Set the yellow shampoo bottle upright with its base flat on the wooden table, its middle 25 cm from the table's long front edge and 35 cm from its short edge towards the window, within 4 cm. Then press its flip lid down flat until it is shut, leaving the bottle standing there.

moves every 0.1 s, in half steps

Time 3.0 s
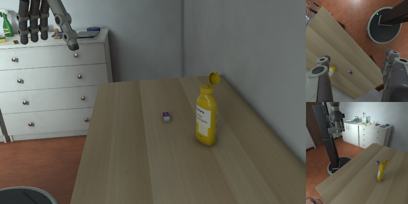C525 R436539438500600500424500564152t500408676i530590678m500590678r470590678e367437502

Rt500501500i500499500m500499500r500499500
R512502504494492501500t500509500i500491500m500491500r500491500
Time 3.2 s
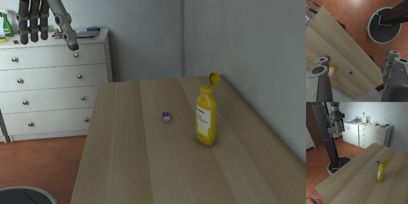C525 R436539438500600499423500564152t500409676i530589678m500589678r470589678e367437502

R533504509486482502500t500512500i500488500m500488500r500488500
R558508515482476502500t500511499i500489499m500489499r500489499
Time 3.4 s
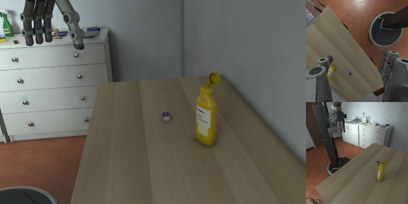C525 R441539440499600493418503557139t500417677i530580679m500580679r470580679e369438504

R580510516480474503500t500508499i500490499m500490499r500490499
R590512518480474503500t500507500i500489500m500489500r500489500
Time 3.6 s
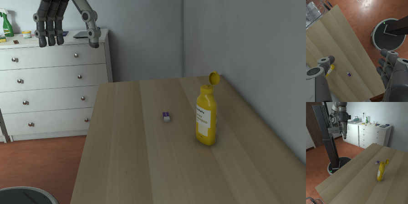C525 R450541441499599486412506548128t500422676i530574678m500574678r470574678e374442507

R596514520480474500500t500506500i500488500m500488500r500488500
R598514521480474500500t500507500i500495500m500495500r500495500
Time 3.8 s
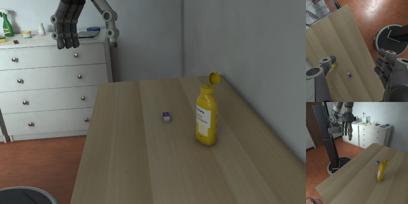C525 R461542443500598478408508538117t500425676i530566678m500566678r470566678e381447511

R598514521480474500500t500507499i500495500m500495500r500495500
R599514520480472500500t500508499
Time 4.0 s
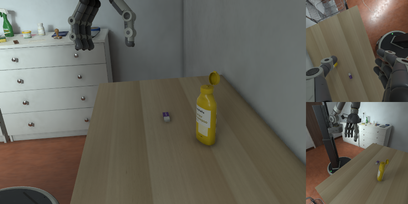C525 R472544446501596471404510528112t500430676i530565678m500565678r470565678e387453514

R599514520480472500500t500500501i500497500m500497500r500497500
R598514521480474500500t500511501i500491500m500491500r500491500
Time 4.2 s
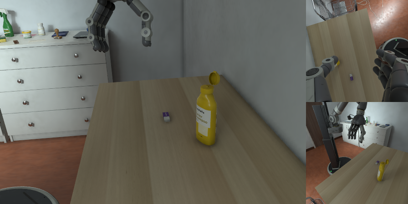C525 R483545448504593464402510517109t500431676i530563678m500563678r470563678e393459516

R596512520480474500500t500502500i500499500m500499500r500499500
R598512519480472500500t500511500i500496500m500496500r500496500
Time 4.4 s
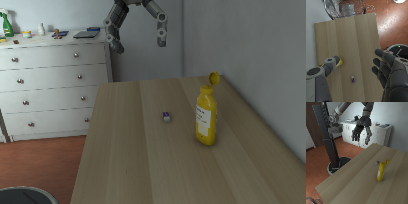C525 R494547450506591458401510506101t500436677i530560678m500560678r470560678e398466517

R598514519480472500500t500499499i500504500m500504500r500504500
R599514520481474499500
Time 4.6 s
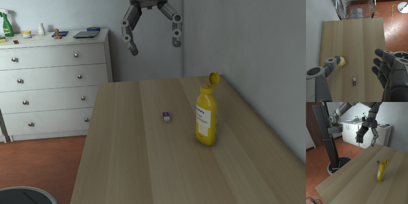C525 R505549452510587452401509495100t500437676i530561678m500561678r470561678e404474517

R600512518481472499500
R594514516481474499500
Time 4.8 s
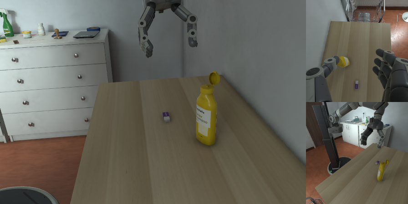C525 R516550454515584448402508484104t500435676i530563678m500563678r470563678e409483515

R587518516483476500500
R578522514483476500500
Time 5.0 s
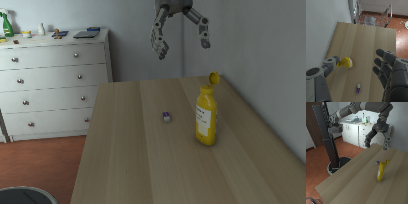C525 R526552456519581444403505476104t500435676i530563678m500563678r470563678e414492512

R562524510486480499500
R549526508488484499500
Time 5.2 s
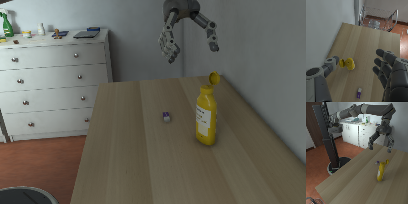C525 R532555458522578441405503469104t500435676i530563678m500563678r470563678e417501508

R545524506488484499500
R543528506487480501500
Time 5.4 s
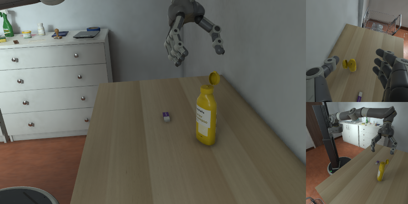C525 R537558458526575439407501462104t500435676i530563678m500563678r470563678e420509503

R540530506484476501500
R527520507488482499500
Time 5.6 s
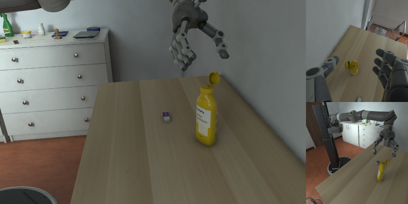C525 R540562459530572437411498455104t500435676i530563678m500563678r470563678e420514501

R514508505496492499500
R504498501
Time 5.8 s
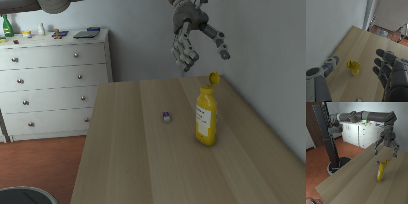C525 R541562459532571437412498453104t500435676i530563678m500563678r470563678e421516501

hold
Rt500504500i500498500m500498500r500498500
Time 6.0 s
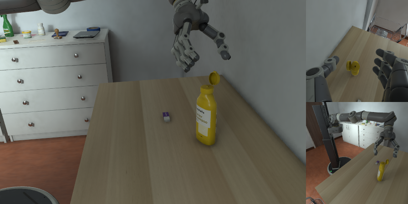C525 R541562459532571437412498453104t500435676i530563678m500563678r470563678e421516501

R502514504498498499500t500512500i500490500m500490500r500490500
R503536502500494497500t500513500i500488500m500488500r500488500
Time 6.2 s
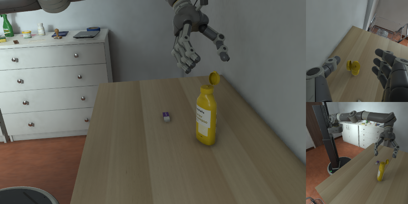C525 R542564459533571437412498452093t500441676i530557678m500557678r470557678e420515502

R506560505501492498500i500488500m500488500r500488500
R507574507500492500500i500495500m500495500r500495500
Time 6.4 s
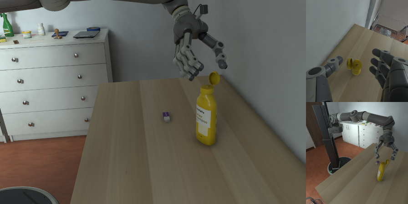C525 R542572460535571439414499449080t500447676i530551678m500551678r470551678e420514507

R503586502500494500500t500503500i500495500m500495500r500495500
R499586502501496498500t500503500i500496500m500496500r500496500
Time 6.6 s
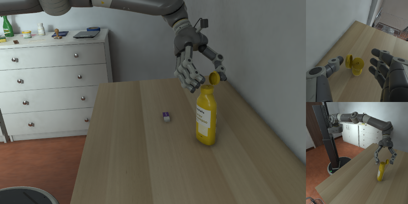C525 R543582460536571439415499448077t500448676i530549678m500549678r470549678e420518508

R495582504t500504500i500496500m500496500r500496500
R496582502500498500500t500504500i500498500m500498500r500498500
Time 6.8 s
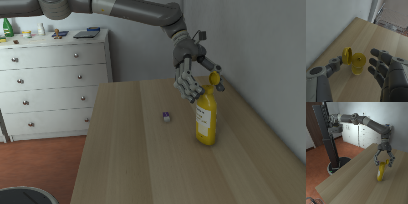C525 R542591461537571440415499447073t500450676i530547678m500547678r470547678e420522509

R498572499t500501500
R498554499t500504500i500498500m500498500r500498500
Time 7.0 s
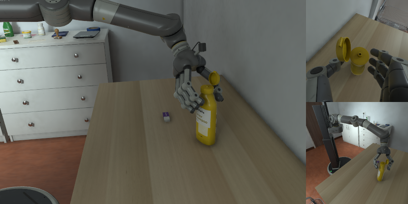C525 R542598460537571439415498447072t500451676i530546678m500546678r470546678e420527507

R497528500t500501500i500499500m500499500r500499500
hold
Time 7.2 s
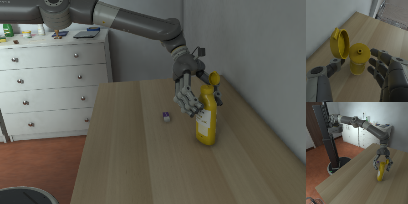C525 R541601460537571439415499447070t500452676i530545678m500545678r470545678e420530507

hold
hold
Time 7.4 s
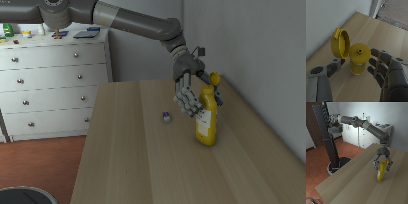C525 R542601461537571440415499447070t500452676i530545678m500545678r470545678e420529507

R497504500t500502500i500498500m500498500r500498500
R496506502t500510500i500490500m500490500r500490500
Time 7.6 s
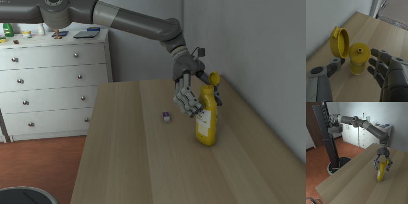C525 R541601461537571440415499447068t500453676i530545678m500545678r470545678e420529508

R496502502t500512500i500488500m500488500r500488500
R497500500t500512500i500488500m500488500r500488500
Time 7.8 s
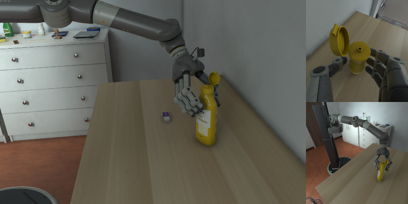C525 R541601461537571440415499447052t500460676i530536678m500536678r470536678e420529509

Rt500512500i500488500m500488500r500488500
Rt500504499i500498499m500498499r500498499
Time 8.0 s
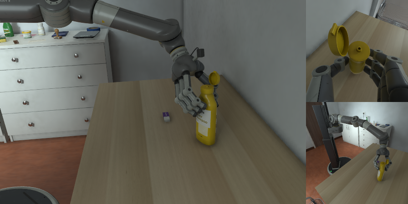C525 R541602461537571440415499447041t500466676i530530678m500531678r470530678e420528509

Rt500512496i500494498m500494498r500494498
Rt500521493i500490497m500489497r500490497
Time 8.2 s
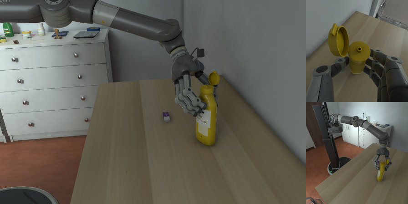C525 R541602461537571440415499447039t500469675i530530677m500531678r470529677e420528509

Rt500528489i500485496m500484495r500486496
Rm500483496
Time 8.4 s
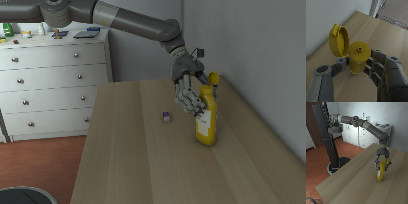C525 R541602461537571440415499447037t500470675i530529677m500531678r470528677e420528509

Rt500527490i500485496m500482495r500486496
Rt500526490
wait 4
R502496501
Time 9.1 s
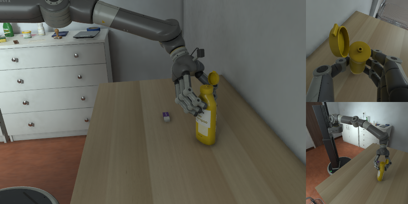C525 R541602461537571440415499447037t500470675i530529677m500530678r470527677e420529509

hold
hold
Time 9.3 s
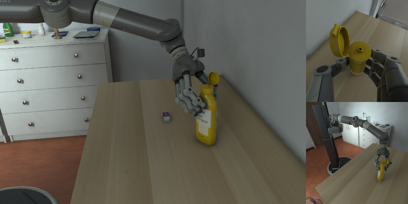C525 R541602461537571440415499447037t500470675i530529677m500530678r470527677e420529508

hold
R497480500
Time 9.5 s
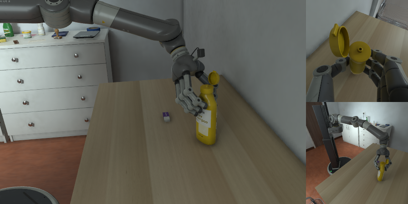C525 R541602461537571440415499447037t500470675i530529677m500530678r470527677e420529508

R494462498
R483450490
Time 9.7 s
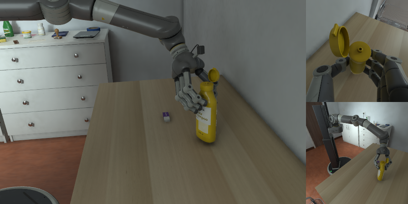C525 R541598460537571440415499447037t500470675i530529677m500530678r470527677e419525511

R465450480
R449464468
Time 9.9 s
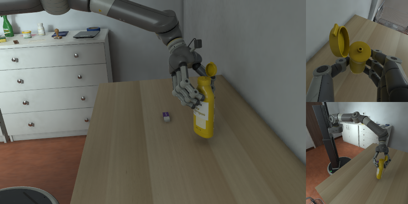C525 R537593458537571440415499447037t500470675i530529677m500530678r470527677e418516516

R436484459e479422536
R428496453e479430526
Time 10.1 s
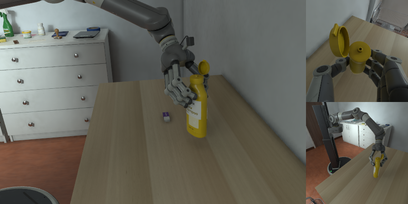C525 R530591453537571440416499446037t500470675i530529677m500530678r470527677e416507520

R423498452e479438522
R420498450
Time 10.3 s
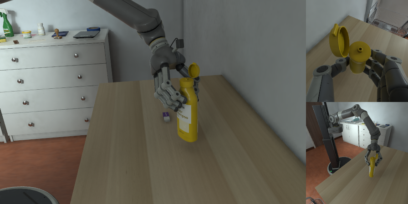C525 R522591448537571440416499446037t500470675i530529677m500530678r470527677e413499523

R421498448
R428508453
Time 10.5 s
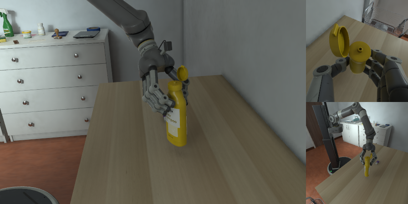C525 R513591442538571440416499446037t500470675i530529677m500530678r470527677e411494524

R441520462
R462528475
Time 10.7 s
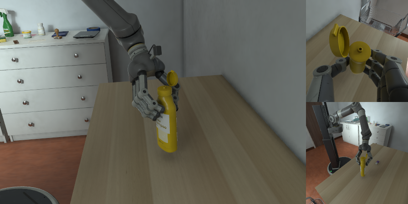C525 R506593438537571440416499446037t500470675i530529677m500530678r470527677e410491524

R482532487
R494524495
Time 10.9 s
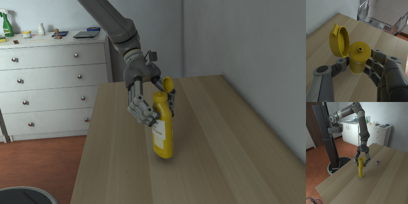C525 R504597436537571440415499447037t500470675i530529677m500530678r470527677e411493524

hold
R499498502
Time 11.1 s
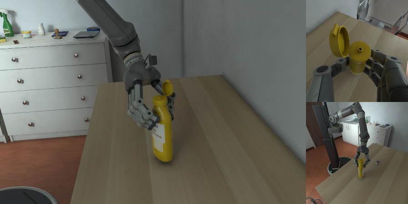C525 R504598436537571440415499447037t500470675i530529677m500530678r470527677e411494524

hold
hold
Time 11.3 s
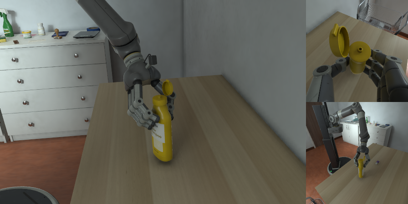C525 R504598436537571440415499447037t500470675i530529677m500530678r470527677e411494524

R500504500t500525491i500484495
R500512500
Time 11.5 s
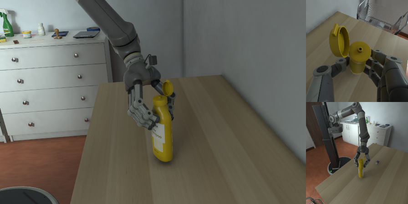C525 R504599436537571440415499447037t500470675i530529677m500530678r470527677e411495524

R500514500
R499510502
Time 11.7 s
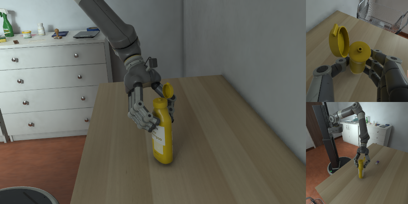C525 R504601436537571440415499447037t500470675i530529677m500530678r470527677e411496524

R499504502
hold
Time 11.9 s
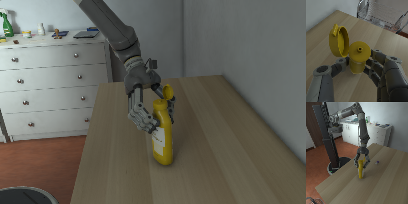C525 R504602436537571440415499447037t500470675i530529677m500530678r470527677e412497524

hold
Rt500524492i500485496m500483496
R498500499t500512496i500493498m500492498r500494498
Rt500500499i500501500m500501500r500501500
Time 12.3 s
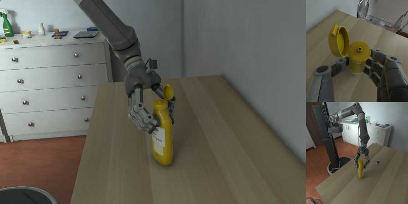C525 R504602436537571440415499447037t500469675i530528677m500530678r470527677e412497524

Rt500499500i500502500m500502500r500502500
Rt500498500i500503500m500503500r500503500
Rt500497500i500504500m500504500r500504500
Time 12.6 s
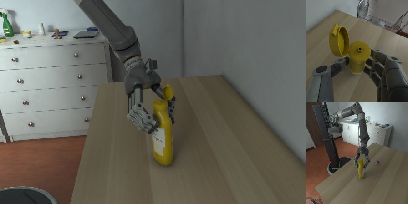C525 R504602436537571440415499447042t500467675i530531678m500533678r470529677e412497524

Rt500491500i500509500m500508500r500510500
Rt500482501i500517501m500516500r500518501
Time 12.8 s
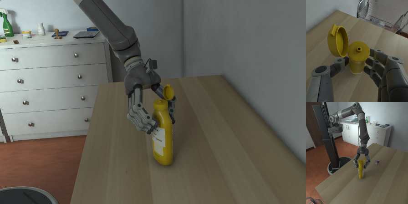C525 R504602436537571440415499447048t500465675i530534678m500536678r470533677e412497524

Rt500479501i500518501m500517500r500520501
Rt500485501i500514500
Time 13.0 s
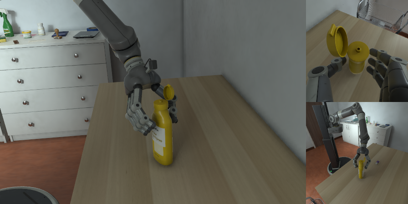C525 R504602436537571440415499447070t500453676i530546678m500546678r470546678e412497524

Rt500492500
hold
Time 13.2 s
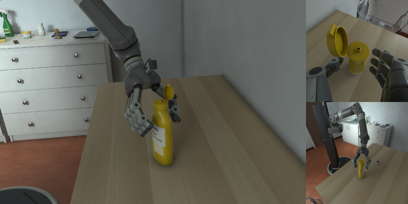C525 R504602436537571440415499447082t500446676i530552678m500552678r470552678e412497524

hold
Rm500501500
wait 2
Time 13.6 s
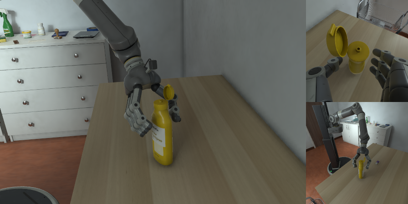C525 R504602436537571440415499447084t500445676i530553678m500553678r470553678e412497524

R503462500
R504424498
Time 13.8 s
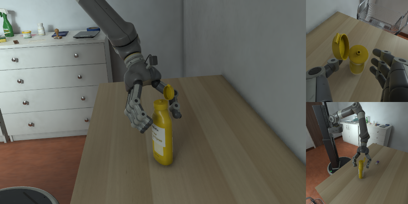C525 R505596436537571440415499447084t500445676i530553678m500553678r470553678e411495524

R501418498
R500430497e483450490
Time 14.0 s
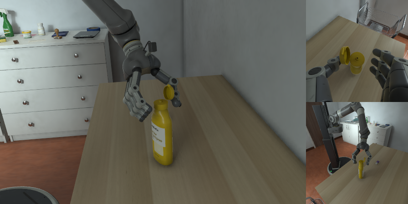C525 R504587436537571440415499447084t500445676i530553678m500553678r470553678e409488524

R501444498e483456490
R495454496
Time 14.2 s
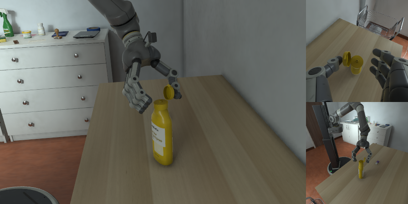C525 R504581435537571440415499447084t500445676i530553678m500553678r470553678e407483522

R486464492
R480474490
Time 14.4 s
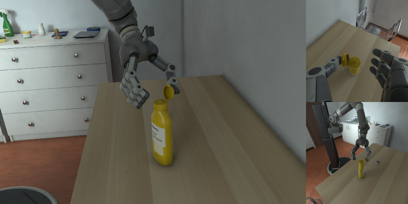C525 R503578434537571440415499447084t500445676i530553678m500553678r470553678e405480522

R476482485
R472486485
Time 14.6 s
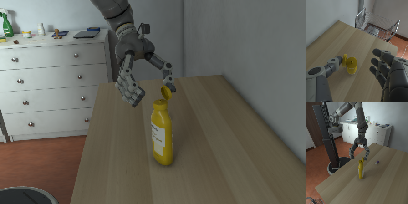C525 R500576433537571440415499447084t500445676i530553678m500553678r470553678e404477522

R470490483
R470496483
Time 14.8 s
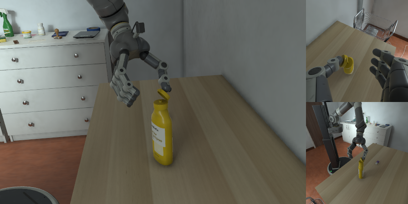C525 R496575431537571440415499447084t500445676i530553678m500553678r470553678e403475522

R472502485
R475506487
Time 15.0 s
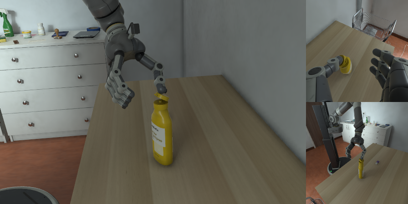C525 R493575429537571440415499447084t500445676i530553678m500553678r470553678e402473521

R480510490
R487514493
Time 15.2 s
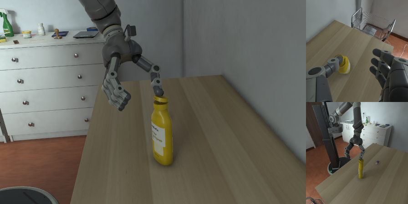C525 R491577428537571440415499447084t500445676i530553678m500553678r470553678e401473521

R495516496
R498514499
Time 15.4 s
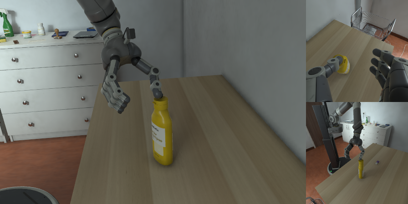C525 R491578428537571440415499447084t500445676i530553678m500553678r470553678e402474521

R500512500
R500514500
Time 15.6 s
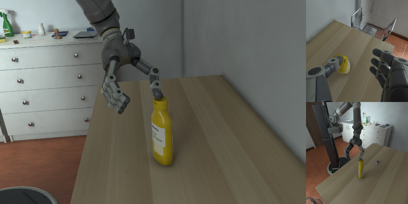C525 R491578428538570440415500447084t500445676i530553678m500553678r470553678e402474521

R500514500
hold
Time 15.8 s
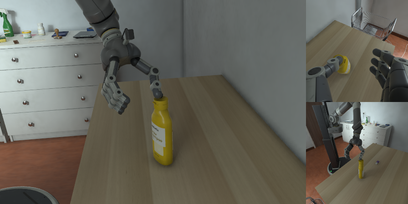C525 R491578428539570440415501447084t500445676i530553678m500553678r470553678e402474521

hold
R500500500
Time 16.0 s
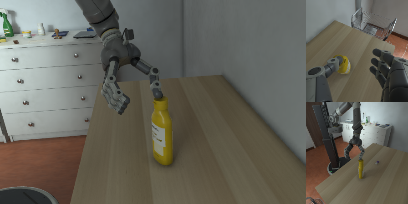C525 R491578428539570440415501447084t500445676i530553678m500553678r470553678e402474521

R500486500
R500458500t500499500
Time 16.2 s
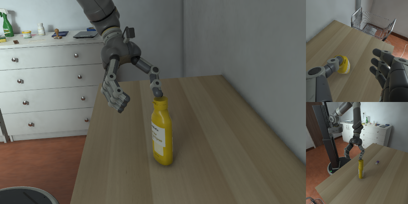C525 R491576428537571440415499447084t500445676i530553678m500553678r470553678e401473521

R499430502
R499412502t500500501
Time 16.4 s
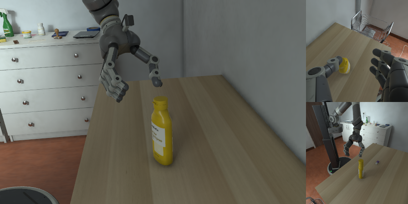C525 R491567428537571440415499447085t500445676i530553678m500553678r470553678e399469521

R500406500t500500501e463446486
R501416498t500501500
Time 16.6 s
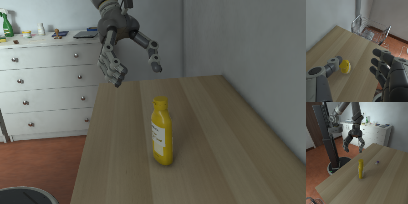C525 R491557428537571440415499447085t500444676i530553678m500553678r470553678e394462519

R500432497
R500462500
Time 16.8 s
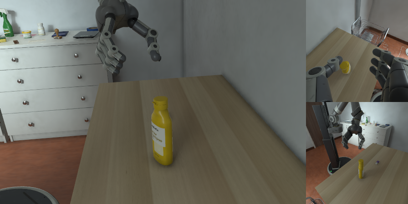C525 R491550428537571440415499447084t500445676i530553678m500553678r470553678e391459518

hold
Rt500499500
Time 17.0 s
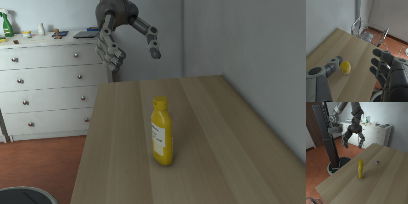C525 R491550428537571440415499447084t500445676i530553678m500553678r470553678e391458518

hold
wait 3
R500502500
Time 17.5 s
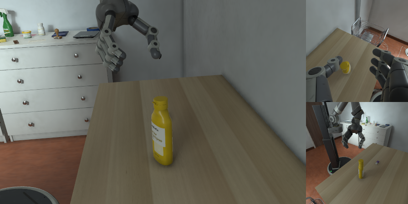C525 R491550428537571440415499447084t500445676i530553678m500553678r470553678e391458518

hold
hold
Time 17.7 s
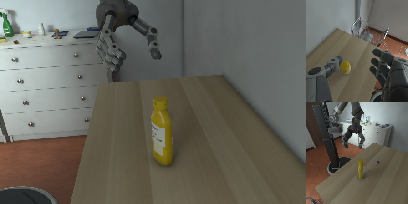C525 R491550428537571440415499447084t500445676i530553678m500553678r470553678e391458518

hold
hold
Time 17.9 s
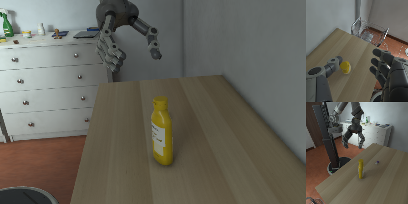C525 R491550428537571440415499447084t500445676i530553678m500553678r470553678e391458518

hold
hold
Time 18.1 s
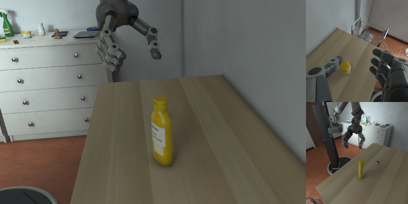C525 R491550428537571440415499447084t500445676i530553678m500553678r470553678e391458518

hold
hold
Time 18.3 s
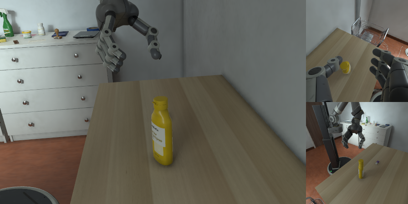C525 R491550428537571440415499447084t500445676i530553678m500553678r470553678e391458518

done
